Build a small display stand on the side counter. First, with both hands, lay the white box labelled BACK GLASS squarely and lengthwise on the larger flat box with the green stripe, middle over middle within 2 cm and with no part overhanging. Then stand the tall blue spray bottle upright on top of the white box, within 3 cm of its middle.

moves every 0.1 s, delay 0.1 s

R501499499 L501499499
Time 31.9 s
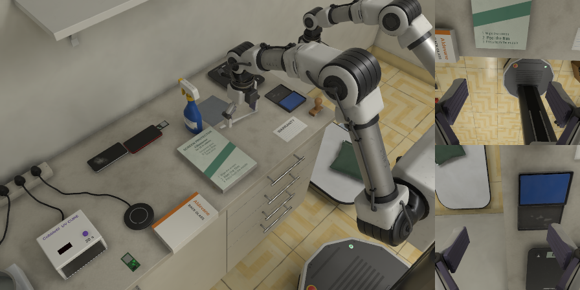C550 R586743555500600500427500432096e636655502 L516706449500600500573500568096e567624394

L499503500
L497510502
L492522505
L487534508
L483545511
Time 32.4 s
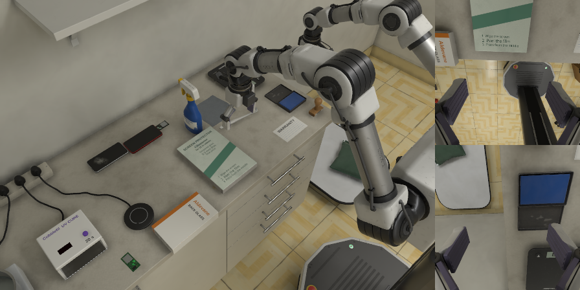C550 R587743555500600500427500432096e636655502 L514711450500600500573500568096e565626396

L481551512
L481553512
L481552512501499501500
L481552512
L480552513
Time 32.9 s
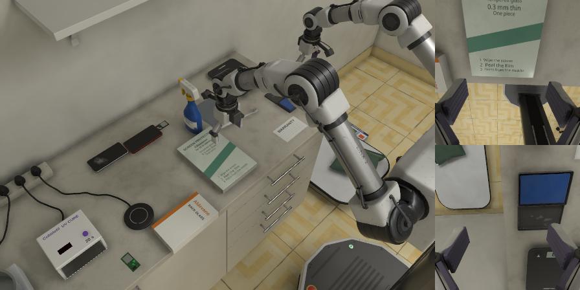C550 R586743555500600500427500432096e636655502 L504736456501600500573500569096e552638406

L481553513
L481553512
L485548510
L489541506
L495530503
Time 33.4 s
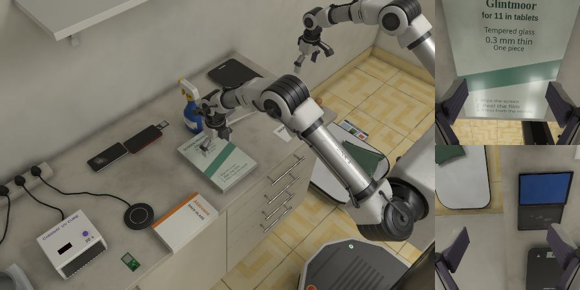C550 R586743555500600500427500432096e636655502 L495760462501600499572500569096e541657415

L498519501
L501509500
hold
hold
hold
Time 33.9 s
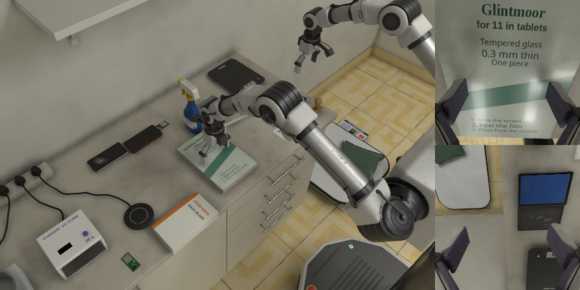C550 R586743555500600500427500432096e636655502 L495767463500600500572500569096e539664418

hold
hold
L501498499
L501498498
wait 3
L501501499
L501507499
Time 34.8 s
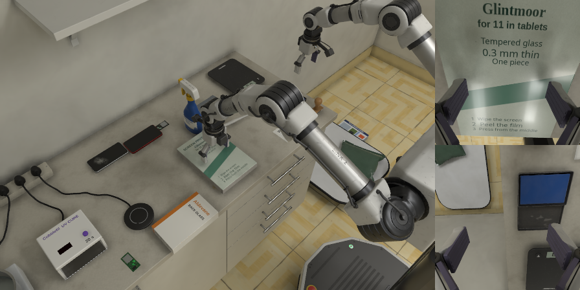C550 R586743555500600500427500432096e636655502 L495767462500600500572500569096e539664417

L501513499
L501513500
L502508500500499500500
L504504500500498500500
L507504501500495500500
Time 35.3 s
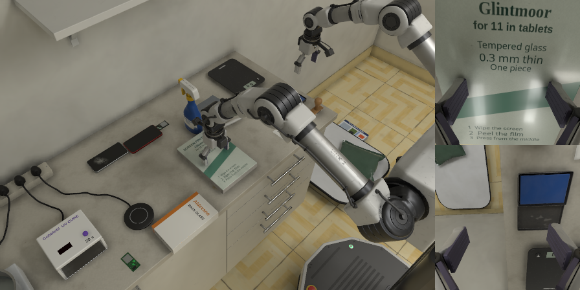C550 R586743555500600500427500432096e636655502 L495771462500600500572500569096e538666418

L513504503500491500500
L517504505500488500500
L520503506500486500500
L520503507500485500500
L520504508500484500500
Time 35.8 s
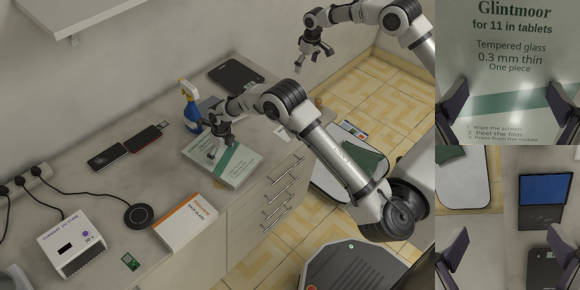C550 R587743555500600500427500432096e636655502 L501771465499600500559501581096e541665421

L520503509501485499500
L520503509501485499500
L519503510500485500500
L519503511500484500500
L518503512501484500500
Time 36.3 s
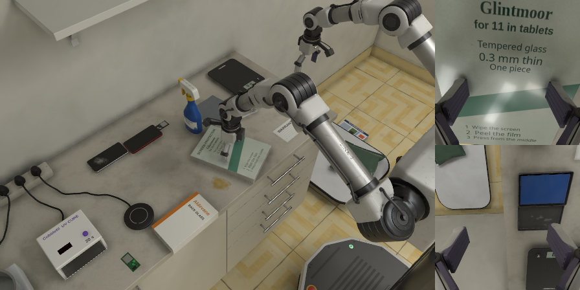C550 R587743555500600500427500432096e636655502 L510771469499600499537501593096e548663425

L517503512501485500500
L515503511501487500500
L512503509500490499500
L509504506501493499500
hold
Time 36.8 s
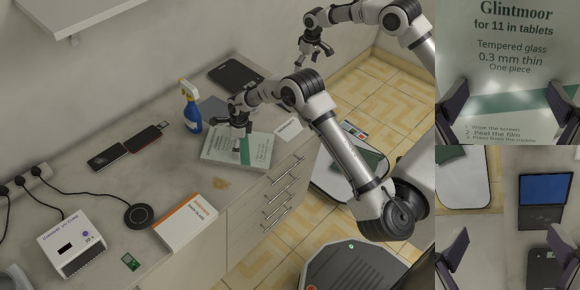C550 R587743555500600500427500432096e636655502 L516771475499600500517501599096e553663429

L502503500501499500500
hold
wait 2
R500496499e498501502 L501500499e498502502
R500490499e498495502 L501494499e498497502
R500483499e498488502 L501487499e498489502
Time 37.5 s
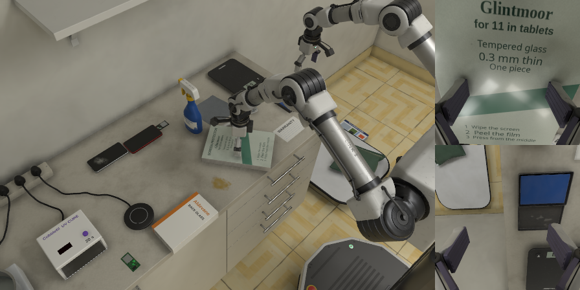C550 R587743555500600500427500432096e636655502 L517771475500600500514500599096e554663430

R501477498e498482502 L501478499e498482501
R502472498e498479502 L502471499e499478501
R502468498e499478501 L501467499e500475500
R501470499e499480502 L501470499e499478500
R500474499e498482502 L500475499e498481501
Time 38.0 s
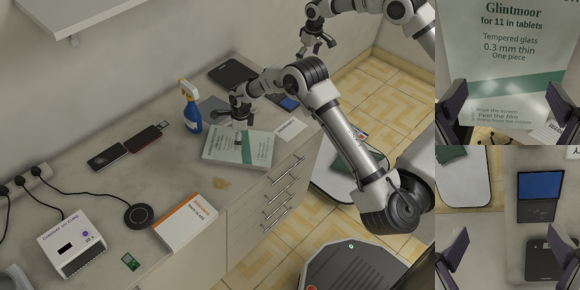C550 R587733555500600500427500432096e636644502 L517763476500600500514500599096e555653430

R500478499e497483503 L500478499e497483501
R500477499e498482503 L500477499e497481501
R501475499e498480502 L501475499e498480501
R501474498e498481502 L501474498e498480501
R501476498e498482502 L501476499e498481501
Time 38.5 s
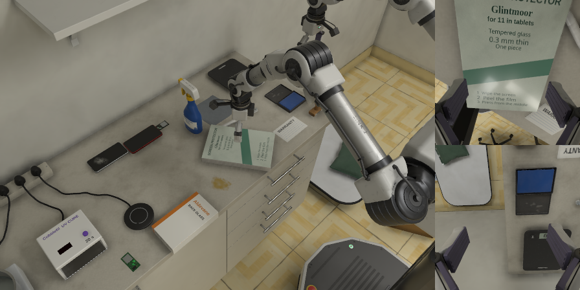C550 R586720555500600500427500432096e636633501 L517750476500600500514500599096e555641430

R501476498e497482503 L501476499e497482501
R501477499e497482503 L501477499e497482502
R501474499e498480503 L500474499e498480501
R501475499e498481503 L500475499e498480501
R501475498e498481502 L501475498e498481501
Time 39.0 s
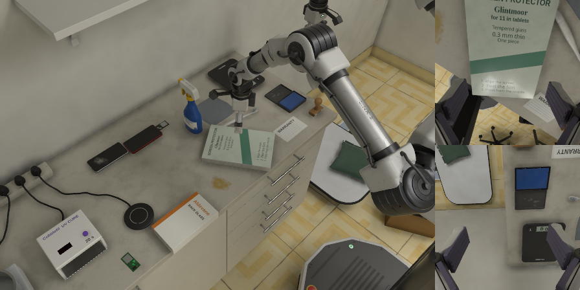C550 R587709555500600500427500432096e636621501 L517738476500600500514500599096e555630430

R501477498e497483503 L501477498e498482502
R501478499e497483503 L501478499e497483502
R500481499e496484504 L500481499e496485503
R500487499e497490504 L501487499e496490503
L501494499
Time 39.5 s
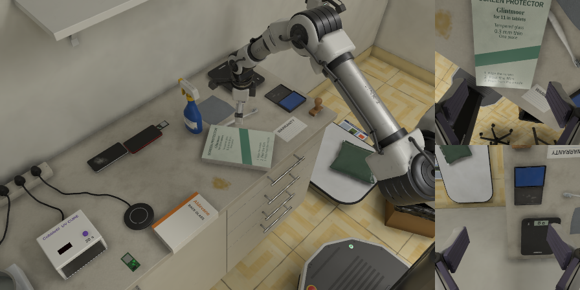C550 R587699555500600500427500432096e636610502 L517728476500600500514500599096e554619430

R501498498 L501498499
hold
hold
hold
R502501494498501500460 L498501493500501500500
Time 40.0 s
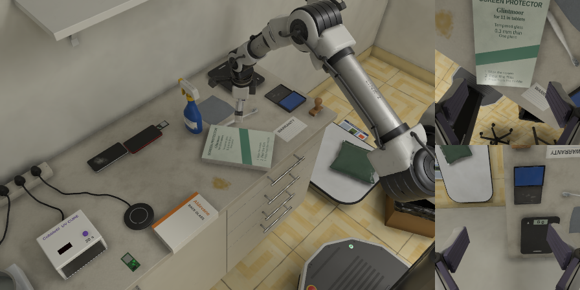C550 R586697555500600500427500432096e636608502 L517726476500600500514500599096e554617430

R504505488495503501460 L493504486500503500500
R507512477491507501460 L485509473500505500500
R509517468487510502460 L479514463500508500500
R510520462484512502460 L475517456500510500500
R511520461483512502470 L473518453500511500500
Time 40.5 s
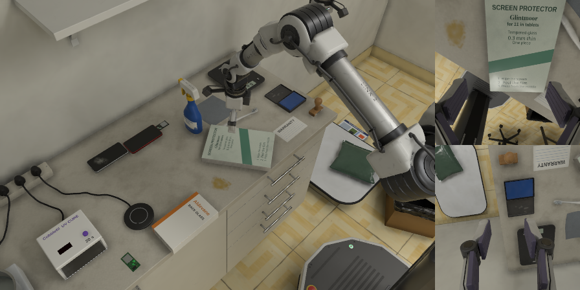C550 R589702546498599487421490440041e637608502 L511730465500600500522500598096e548617426

R512522460482513502500 L472518452500511501500
R512522460482513503500 L472518451499511501500
R511523460482513503500 L472519452499511501500
R511522460482512503500 L472519452499511501500
R512522460482512502500 L473519453500511501500
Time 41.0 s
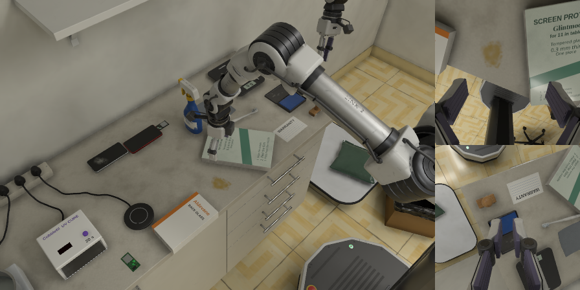C550 R594713528489592461411473462014e639609505 L498740443501600501539499592096e532620412

R512522461482512502500 L472518453500511501500
R512522461481512503500 L472518452499510501500
R512522460481513503500 L472518451499510501500
R512522460481513503500 L472518452499511501500
R511522462482512502500 L472518453499511501500
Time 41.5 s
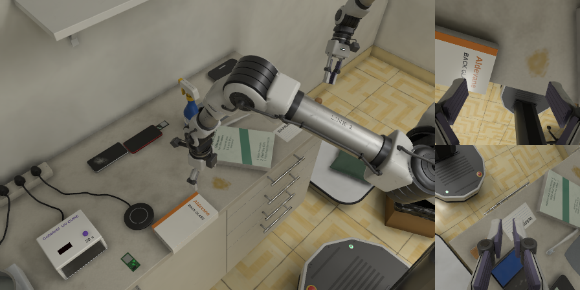C550 R599724509476576440408463491014e641614510 L484749421501600501554499584096e518627393

R512522462482512503500 L471519452499511501500
R512522461482512502500 L472519452499511501500
R512522461482513502500 L473519453499511501500
R512521462483513502500 L476519458499510501500
R512521464483512503500 L482521469499507501500
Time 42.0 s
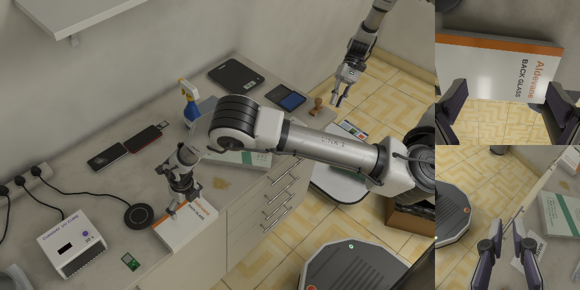C550 R604734491460555427410462521014e641626517 L471758399501600501569499573096e510637376

R511520466484511503500 L488522479499505501500
R509516474487509502500 L494518490
R506510483492506501500 L498511496
R504504491496503501500 L501505500
L502501500500500501500
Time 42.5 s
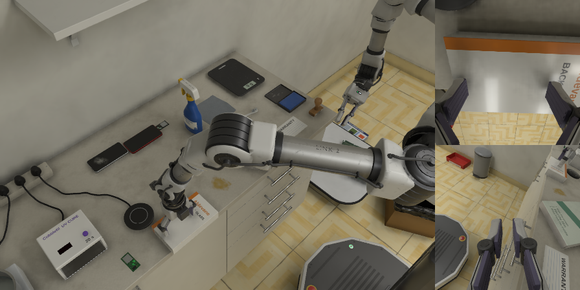C550 R607742478447539425416465541014e640642521 L466767391501600500573500569096e507647373

hold
hold
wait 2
R502500500
R503499500 L502498500
L503497500
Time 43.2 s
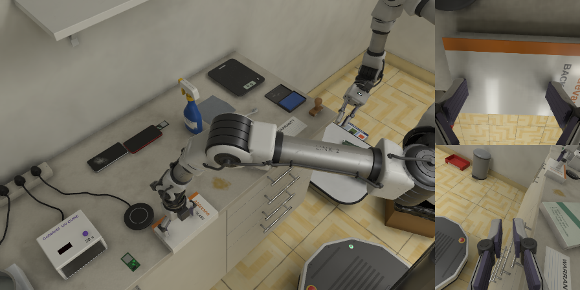C550 R607742478447538425416465542014e639643521 L466768391500600500573500569096e507647374

hold
L502498500
hold
hold
L502500499
R502500499 L502503499
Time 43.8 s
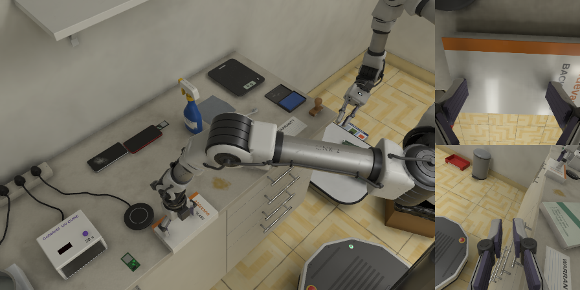C550 R608742478447538425416465542014e640643521 L467767392500600500573500569096e508647374

L502504499
L501504500
L503503502500501500500
L506503504500503500500
L511503508500506500500
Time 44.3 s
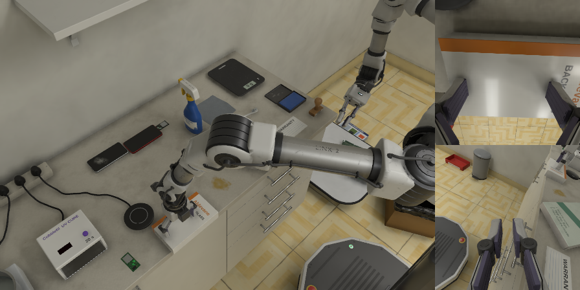C550 R608742478447538425416465542014e640643521 L467769392500600500573500568096e507649374

L516503513500510500500
L521503517500513500500
L524502520500515500500
L526502520500515500500
L526502521500516500500
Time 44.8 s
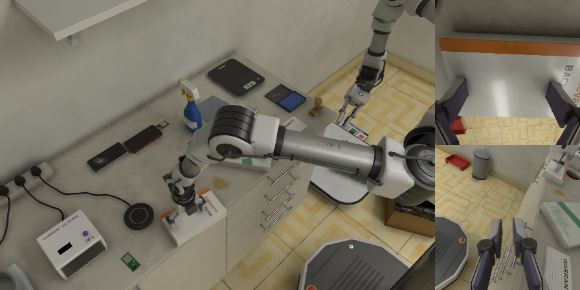C550 R608742478447538425416465542014e640643521 L474769398500600500583500556096e509646379

R501499500 L526503521500516500500
L526502521500516500500
L526502520500516500500
L526502520500516500500
L526502521500516500500
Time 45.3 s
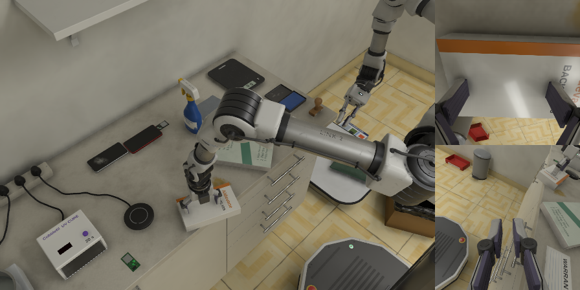C550 R608742478447538425416465542014e640643521 L485769409499600500594501533096e512643389

L526502521500515500500
L527502521500516500500
L527502521500516499500
L527502521500516499500
L527502521500516500500
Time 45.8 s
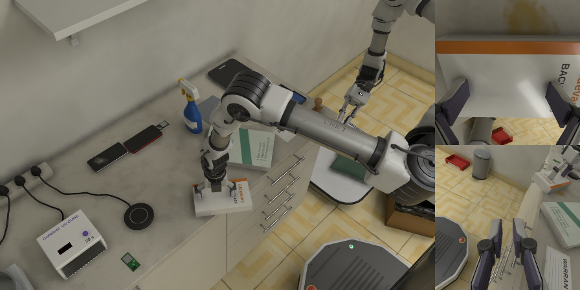C550 R608742478447538425416465542014e640643521 L496769419499600500600501508096e517641400

L527503520500515500500
L526503519500515499500
L522503516500513499500
L517502511500510499500
L510503506500505500500
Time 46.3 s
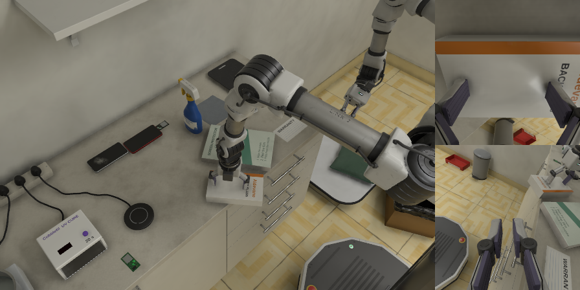C550 R608742478447538425416465542014e640643521 L507769429499600500599500486096e524640412

hold
hold
hold
R497502497498501500500 L501498498
R492505495497502500500 L501493498500501500500
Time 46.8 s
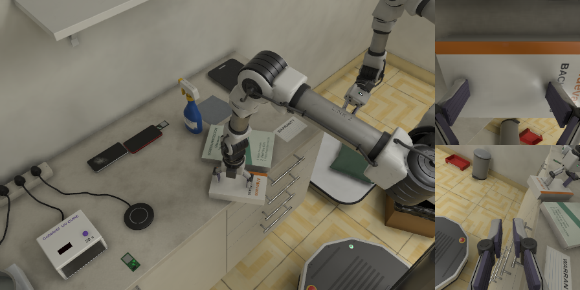C550 R608742478447538425416465542014e640643521 L510769431499600500598501479096e526639414

R484511490494505501500 L499487498498504501500
R478516485491507501500 L496483497497507502500
R473521481489509502500 L492485497495511504500
R470523480487510502500 L490492496494514505500
R467525479487511503500 L488497496492517507500
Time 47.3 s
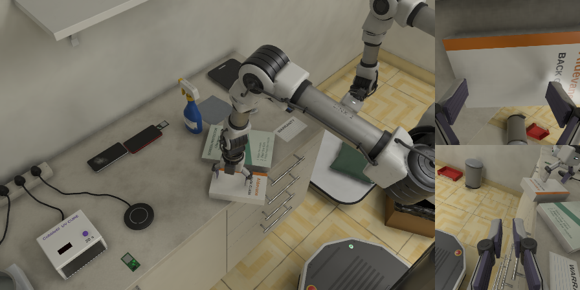C550 R600748473441529425420470552014e631653516 L508764431497600497596502471096e527635414

R466526479486511503500 L488499496492517507500
R466526479486512502500 L488498497492517507500
R467525479486512502500 L489498496492517507500
R468525479487512502500 L489498496492518507500
R467526479487511502500 L488499496492518507500
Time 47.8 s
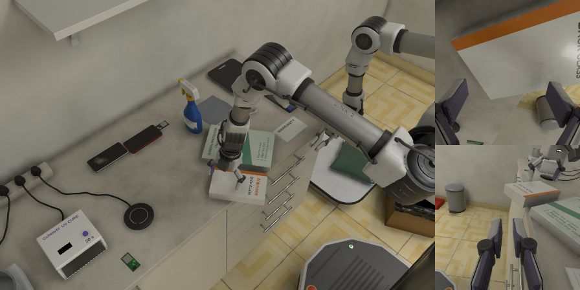C550 R584760464428511432431481570014e620675504 L502763429484598487584506445096e529635417

R467525479487511502500 L488499496492518507500
R468524480487511502500 L488499496492517507500
R469521481489510502500 L489498497492517507500
R471517483491509502500 L489498497492517507500
R475510485494506501500 L489498497492517507500
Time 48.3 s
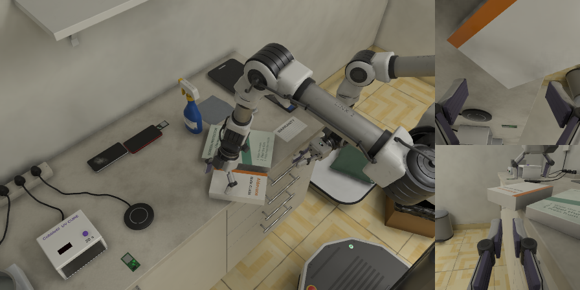C550 R568772454418495443444495582014e617696489 L496763428470593481563505423096e531638419

R479505486496504500500 L489499497493517507500
R482501489 L490501497494515507500
R485499490 L493504498495512505500
R489498493 L496506498496507503500
R494498496 L499506499498504502500
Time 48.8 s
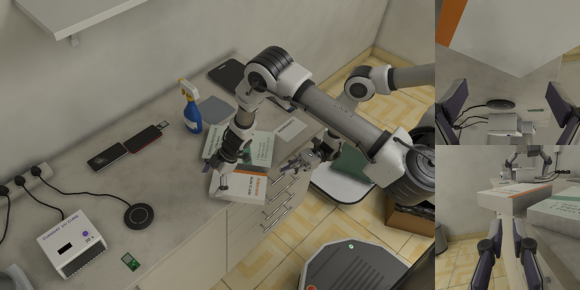C550 R557775448415491449448500586014e616702480 L490764426456587481541501409096e531641420

R498499499
hold
hold
hold
R500499498 L502507500
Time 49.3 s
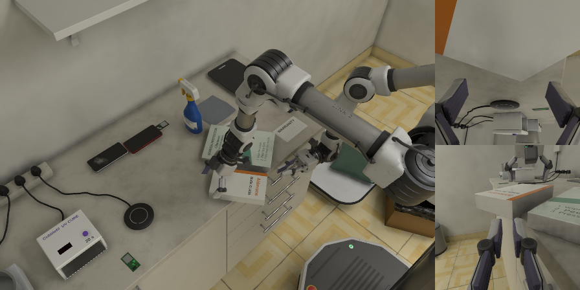C550 R555774447415491449449500586014e615702479 L490766426453586481538500407096e531643421

R498498497 L502514501
R497498496 L504519502
R497498496 L507516503
R498498497 L513510505
L519503507
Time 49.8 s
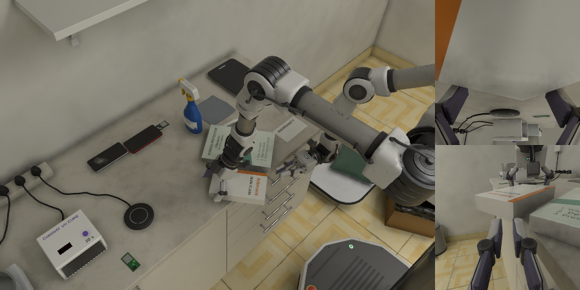C550 R554774445415491449449500586014e614702478 L491772427454586480538500408096e531649422

L523499508
L524499508
L523499507
L522500507501500498500
L517502505503500493500
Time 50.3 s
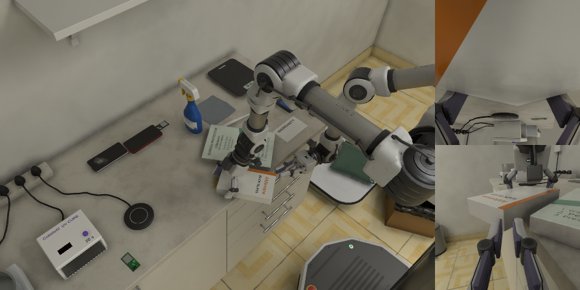C550 R553774445415491449449500586014e614701478 L501773431453586481538500407096e537649428

L512504503505500487500
L508505500506500484500
L506505500506500485500
L504504499504500491500
L503503499502500496500
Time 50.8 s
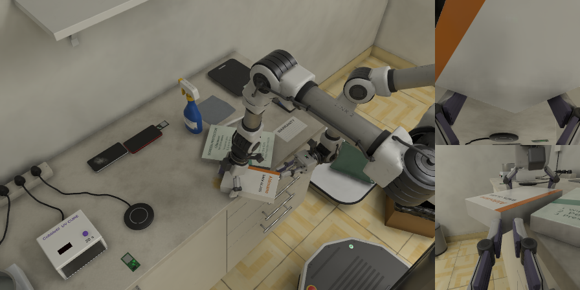C550 R554774445415492449448500586014e614701478 L504774433472595488538500408096e535646425

hold
hold
R499499500
R501499501
R504499503
R506500502
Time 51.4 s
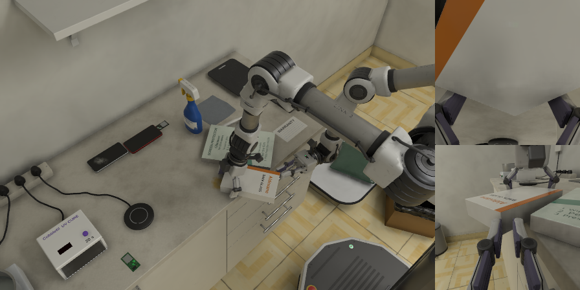C550 R554774445415491449448500586014e614701478 L504775433473596489539500408096e533646424

R507499499
R506499495
R503498494 L503498499
R500499494 L504499500
R498499496 L506499501
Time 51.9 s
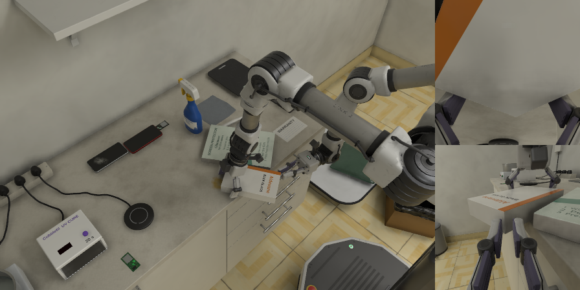C550 R556774444415491449449500586014e614701478 L505775433473596489538500408096e533647424

R498499497 L507499501
R499499499 L506499500
L506500500
L505500499
hold
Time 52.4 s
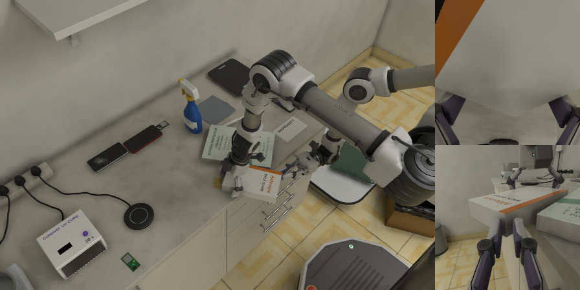C550 R555774443415492448448500586014e614701477 L506775434473596489538500408096e534646425

hold
R497498500500501501500 L505500499500500500492
R496498500 L506500499
R495498499 L507499499
L508498499
R495495501 L508496499499500501500
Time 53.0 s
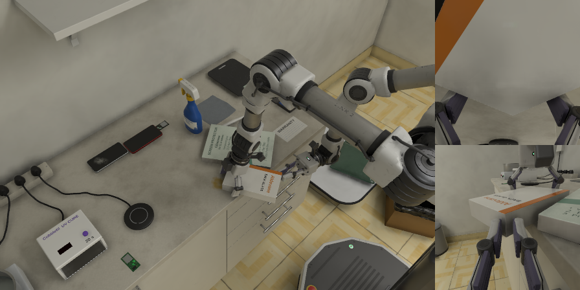C550 R555774443415491448448500586015e614702477 L506775434473596489539501408092e534646425

R495491502 L507493499499499501500
R494484504500501502500 L507486498499497500500
R494479504 L507481497499496500500
R494476506 L507478498500495500500
R494476508500501501500 L507480500500495501500
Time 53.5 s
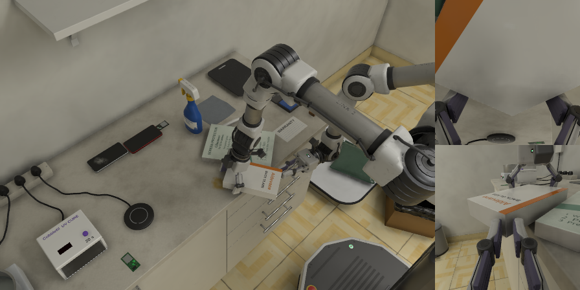C550 R555771445415492448448500585015e612697478 L507770434474596488542500409091e535641425

R492480514502503498500 L505484507500496500500
R491485519504505495500 L503490514499497500500
R489491524505507492500 L500496522
R489494526505507491500 L498499526499500501500
R488496527505507489500 L498500528500500501500
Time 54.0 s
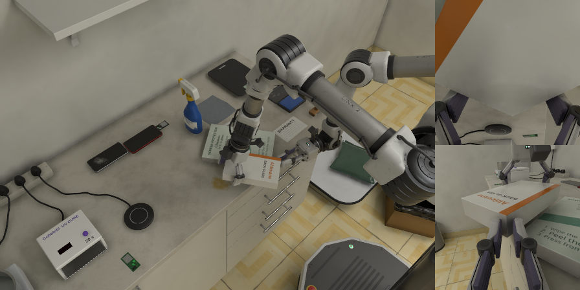C550 R554764452413499452452500587015e609686481 L506763438475596486548500412091e538636426

R488497527505508489500 L498500529
R488498528504508492500 L499500529500500501500
R487498527503508495500 L499500528
R487498528501507498500 L499500529
R487498528501508499500 L499501529500500501500
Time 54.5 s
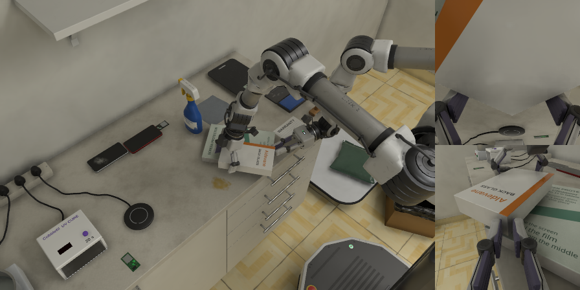C550 R550763465409515461461500592014e608677485 L502763451475596486548500412091e541642430

R487499528501508500500 L499501528
R487499527500508500500 L499500528500500501500
R487499527500507501500 L499500528
R488499526500507500500 L500501527
R489500521500506500500 L501503522
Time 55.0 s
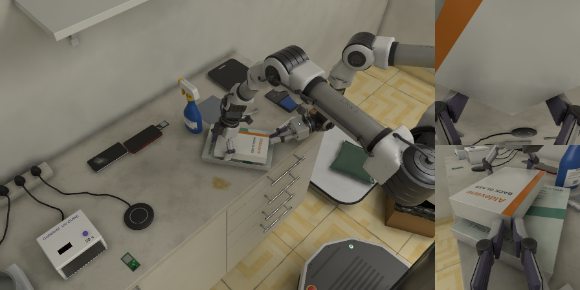C550 R547764478406515471471500596014e611677490 L498764465475596486550500413091e543650434

R490502515500505500500 L503505515
R492504507 L504507508
R493505503 L505507503
R494504499 L506507500
R494502499
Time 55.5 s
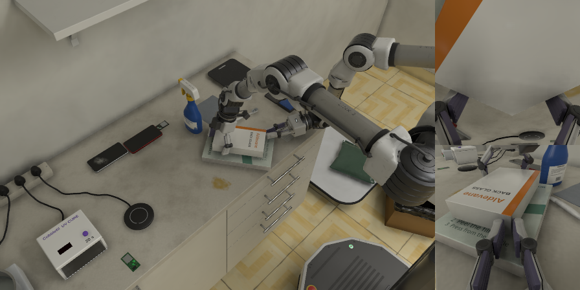C550 R545766485404515476476500597014e613680492 L497766472475596486550500413091e544657435

L507502499
L507501500
hold
hold
hold
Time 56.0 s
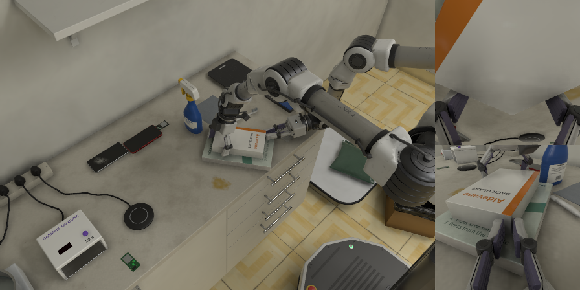C550 R545767485404515476476500597014e613681492 L497767472475596486550501414091e544659435

R497499500501500500504 L505501500499503500505
R500498500 L503502501499505500500
R506497500 L500502501499506501500
R512496499500501499500 L497501501500507501500
R519495497 L494501500500508501500
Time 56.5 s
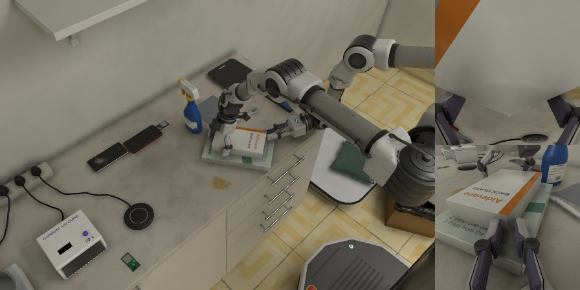C550 R546767485404515476476500597019e613681492 L497768472475596486547500412096e544660435

R522494496 L494501500500507500500
R516496497 L495503500500505500500
R507497499 L497503500500503500500
R502499500 L499503500
hold
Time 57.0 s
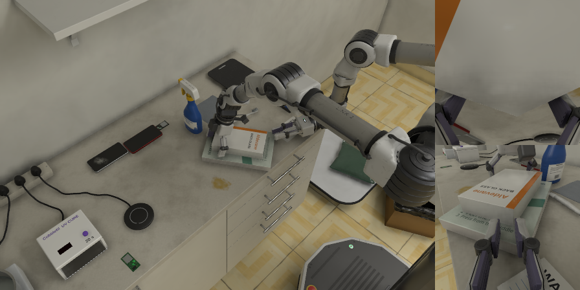C550 R553765484404516477477500597019e613678494 L494770473473596488539499408096e543662434

L501499499
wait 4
L501499498
hold
L501499498
hold
hold
L501500499
L501501499
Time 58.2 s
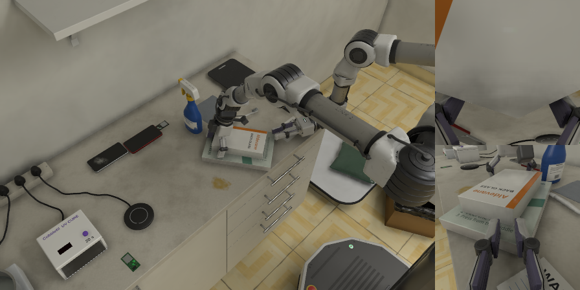C550 R553765484404516477477500597019e613678494 L493770473473596488538500408096e543663434

L501502499
L502503499
L501503498500501500500
L499503497500503500500
L495503494500506500500
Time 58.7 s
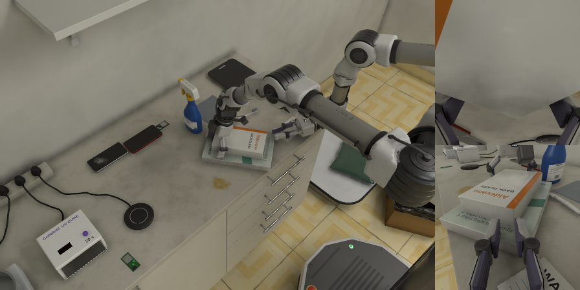C550 R553765484404516477477500597019e614678494 L493770473473596489538500407096e543663434

L490503491500510500500
L486503489500513500500
L485503489499514500500
L484503490499514500500
L483503490500515500500
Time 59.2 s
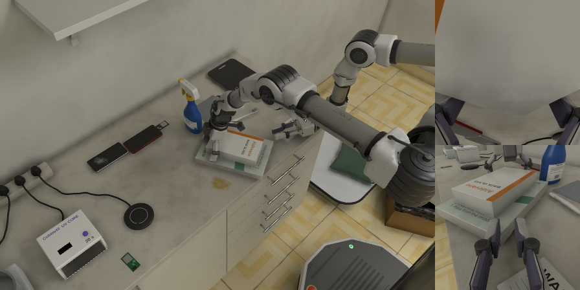C550 R553765484404516477477500597019e614678494 L488770470472596494521500402096e540662431

L483503491500515500500
L483503491500515501500
L483503493500515501500
L483504494500514500500
L485504495499512500500
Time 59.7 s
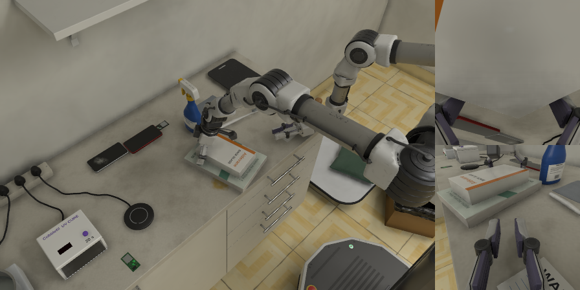C550 R553765484404516477477500597019e614678494 L479770467471596501497500400096e535662426

L490503496499509500500
L495503497
L498503498500502501500
L500503498
hold
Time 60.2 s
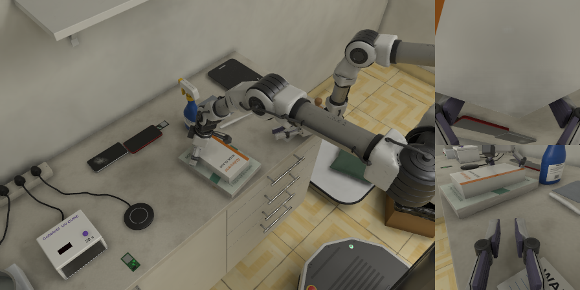C550 R553765484404516477477500597019e614678494 L475770466471596504487500401096e532663424

hold
R504498499 L502498498
R509495499 L504491498
R518491498 L508478498500499500500
R525487496 L511466498501498499500
R530485496 L511462499503493498500
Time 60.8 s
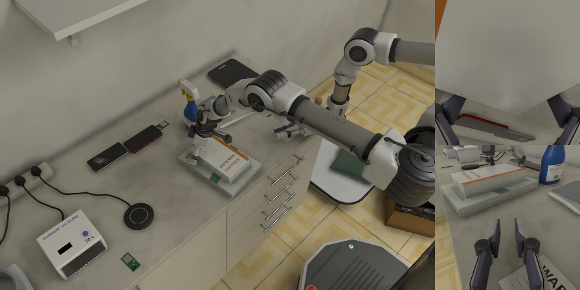C550 R556764484404516477477500597019e614676495 L476768465471596504487500401096e532659424

R531484496 L508466500505489497500
R531484496 L504470501507484496500
R530484496 L502472502508482495500
R529485496 L502472502508480495500
R528485497 L503473502508480495500
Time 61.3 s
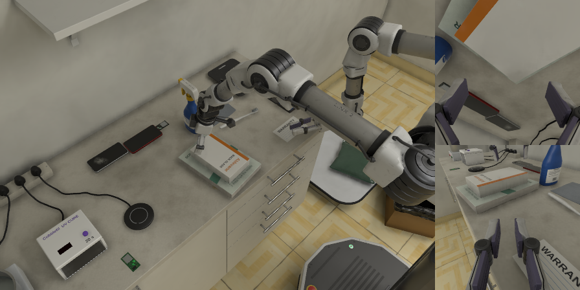C550 R570756483404516477477500597019e616669500 L479752466475596507506509401096e533643423

R523489497 L503473502508481495500
R516492498 L503473502508481495500
R508496498 L502473502508481496500
L502474503508481495500
L501476505508481495500
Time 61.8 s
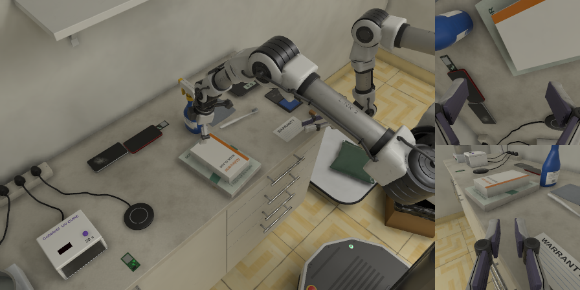C550 R579752482404516477477500597019e619666504 L480740467479597513538521410096e533632420

L501478508509480495500
L502480511509480495500
L502482514509481495500
L501482515508481495500
L501482515508480495500
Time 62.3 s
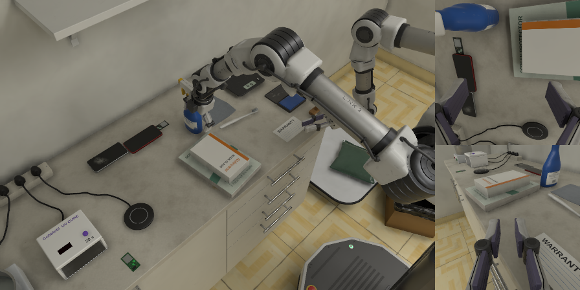C550 R579752482404516477477500597019e619666504 L480731471481596520564527428096e534626418

L501482514509480496500
L501483514509481496500
L501483514509481496500
L501482514509481495500
L501482515509481495500
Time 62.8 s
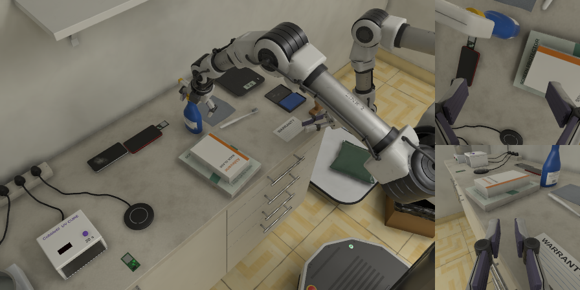C550 R579752482404516477477500597019e619666504 L479723478481594527585530457096e536624418

L501482515509481495500
L501483514508481495500
L501483513508481496500
L500483513508481496500
L500482514509481496500
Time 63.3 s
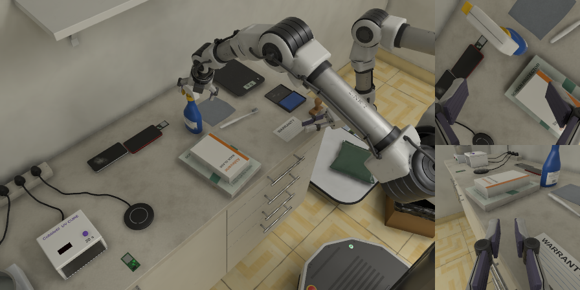C550 R579752482404516477477500597019e619666504 L479714486478592534596526494096e538621419

L500483515509480495500
L500486514509480495500
L499494513509480495500
L497502513509481496500
L496510513509481496500
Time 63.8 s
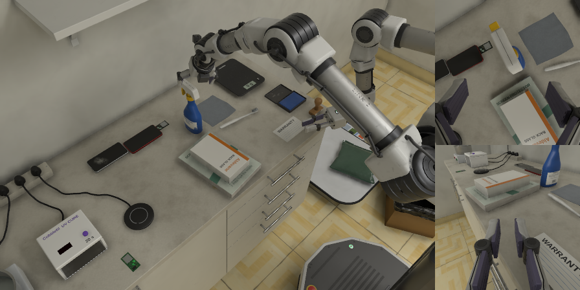C550 R579752482404516477477500597019e619666504 L478708493473588539594516529096e541620421

L495514512509481496500
L495515511509481496500
L496515510508482496500
L497511508506486497500
L499507505504491498500
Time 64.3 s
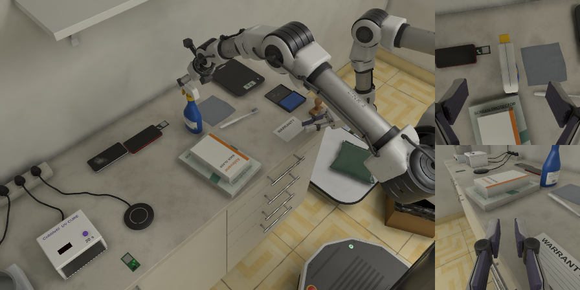C550 R579752482404516477477500597019e619666504 L476713499467585541583505555096e540628425

L500503502
L501501500501498500500
L501499499
hold
hold
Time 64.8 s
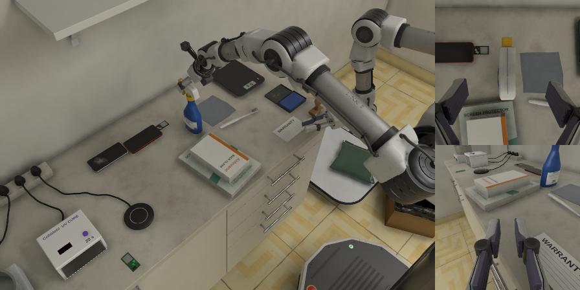C550 R579752482404516477477500597019e619666504 L475717501465584541576500565096e540631427

L499503501500500500460
L497507503500499500460
L494515506500498500460
L492519509500497500462
L492518508
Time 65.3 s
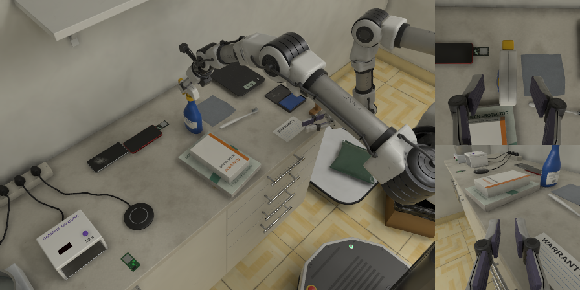C550 R579752482404516477477500597019e619666504 L473719502464584541575500566062e540636428

L495513506501498500500
L498506501
L501501499
L502498498500500501500
L502498499
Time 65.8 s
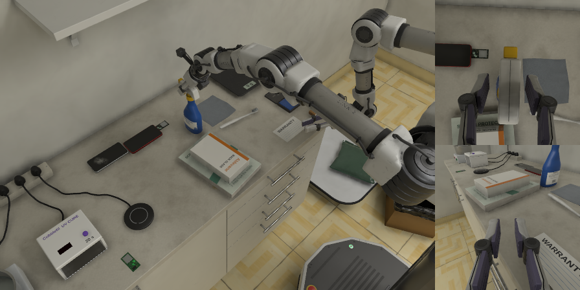C550 R579752482404516477477500597019e619666504 L470725505463584540573500568048e538646429

hold
hold
hold
L502499498500500500467
hold
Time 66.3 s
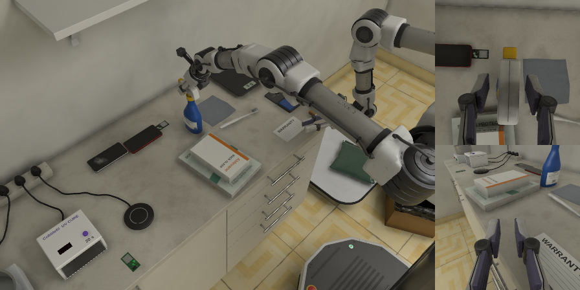C550 R579752482404516477477500597019e619666504 L470725505463584540573500568048e539646429

hold
hold
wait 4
L501496498
L501491498500499500500
L502482498500498500500
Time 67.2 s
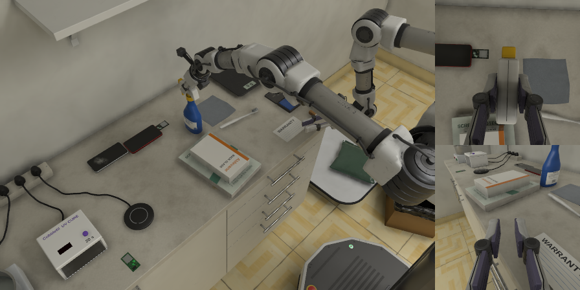C550 R579752482404516477477500597019e619666504 L470725505463584540573500568024e539646429

L503471497501495501500
L505464495501492501500
L506458492500488500500
L509460486500485500500
L513467478500483500500
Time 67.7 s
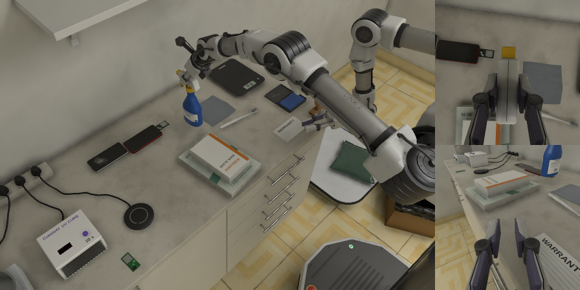C550 R579752482404516477477500597019e619666504 L471712503459584535564500577024e541636429

L519479468500482500500
L523488459500482499500
L526494453500484500500
L527497452499487500500
L527498452499491499500
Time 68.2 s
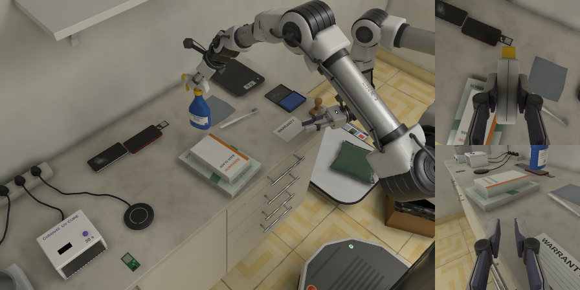C550 R579752482404516477477500597019e619666504 L480705487450583524542499591024e549615425

L526499454499495499500
L525499455
L525499455
L523500459
L521503464
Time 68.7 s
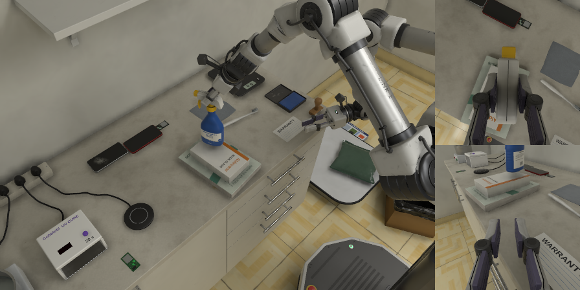C550 R579752482404516477477500597019e619666504 L491704467449584520536499593024e555600418

L516505473
L511505482
R501499500 L507504490
hold
hold
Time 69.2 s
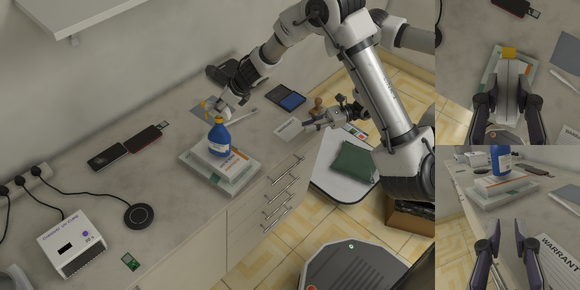C550 R579752482404516477477500597019e619666504 L497706458449584520536500593024e557596414

hold
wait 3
L502499497
hold
L503499497
hold
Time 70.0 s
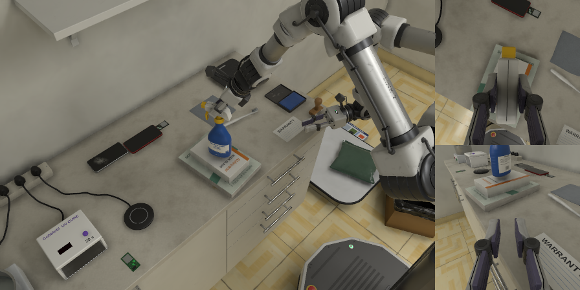C550 R579752482404516477477500597019e619666504 L497707458449584520536500593024e556596414

hold
L502501498
L502503498
L502506498
L503507498
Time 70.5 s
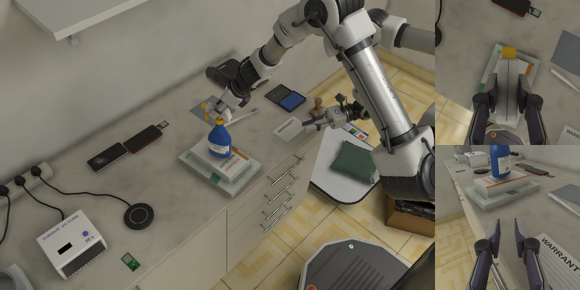C550 R579752482404516477477500597019e619666504 L497707458449584520536500593024e556596415

L503507498
L503505498
hold
hold
hold
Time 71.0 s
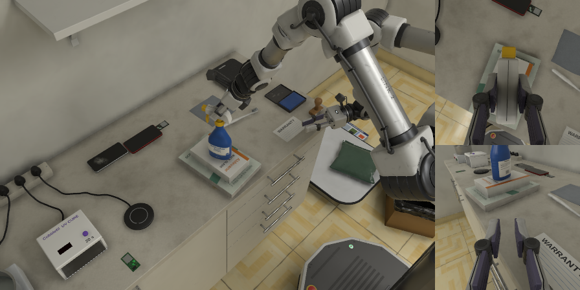C550 R579752482404516477477500597019e619666504 L497710458449584520536500593024e555598416

hold
L502499498
hold
hold
hold
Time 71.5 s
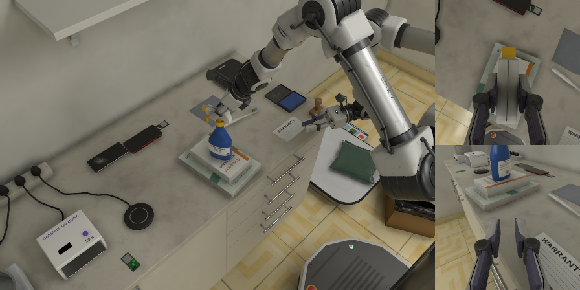C550 R579752482404516477477500597019e619666504 L497710458449584520536500593024e555598416

L501500499500500501540
L501501499500500500540
L501502498500500500540
L501502498500500500540
L502501497500500500528
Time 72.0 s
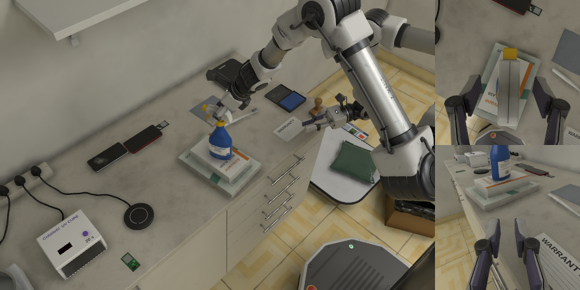C550 R579752482404516477477500597019e619666504 L497711458449584520536500593071e555598416

L502500498
hold
hold
hold
L503497498
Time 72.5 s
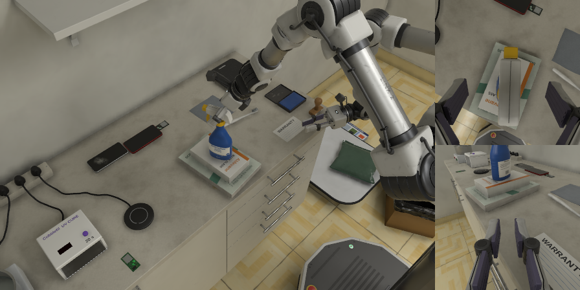C550 R579752482404516477477500597019e619666504 L497711458449584519536500593096e555599416

L505494497
L509487495
L514481494
L519475491
L522472488
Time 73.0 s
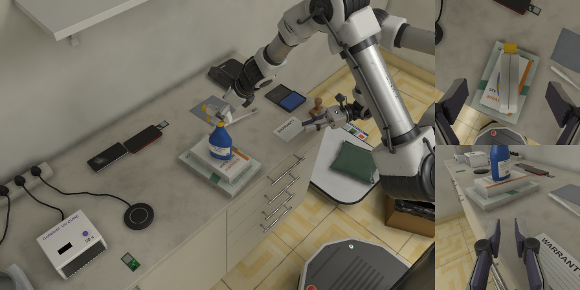C550 R579752482404516477477500597019e619666504 L500705456449584520536500593096e559595415

L525473481
L528475474
L530478469
L530481467
L525486472
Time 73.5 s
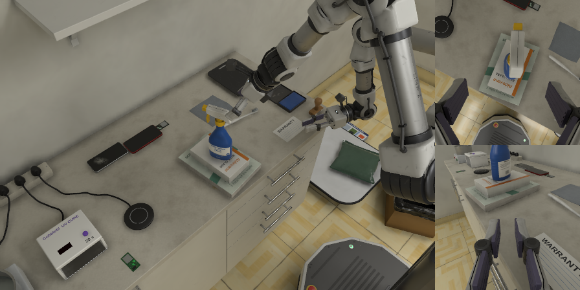C550 R579752482404516477477500597019e619666504 L512693447449584520536500593096e573583408

L519491479
L511496488
hold
hold
hold
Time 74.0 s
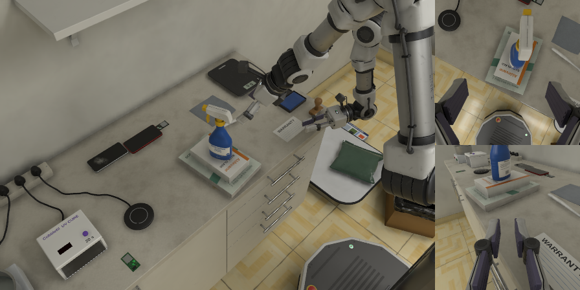C550 R579752482404516477477500597019e619666504 L518689440449584520536500593096e581577403

hold
hold
hold
hold
hold
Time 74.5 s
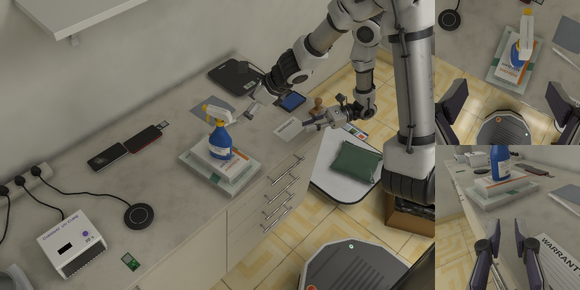C550 R579752482404516477477500597019e619666504 L518689440449584519536500593096e581577403

hold
hold
hold
hold
hold
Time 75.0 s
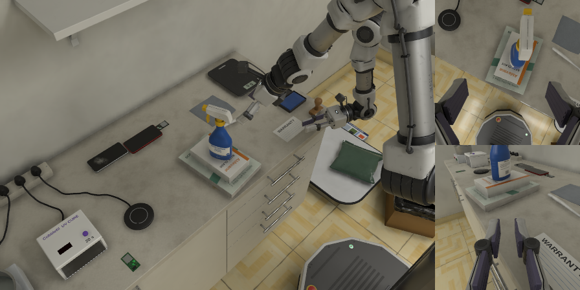C550 R579752482404516477477500597019e619666504 L518689440449584519536500593096e581578403

done
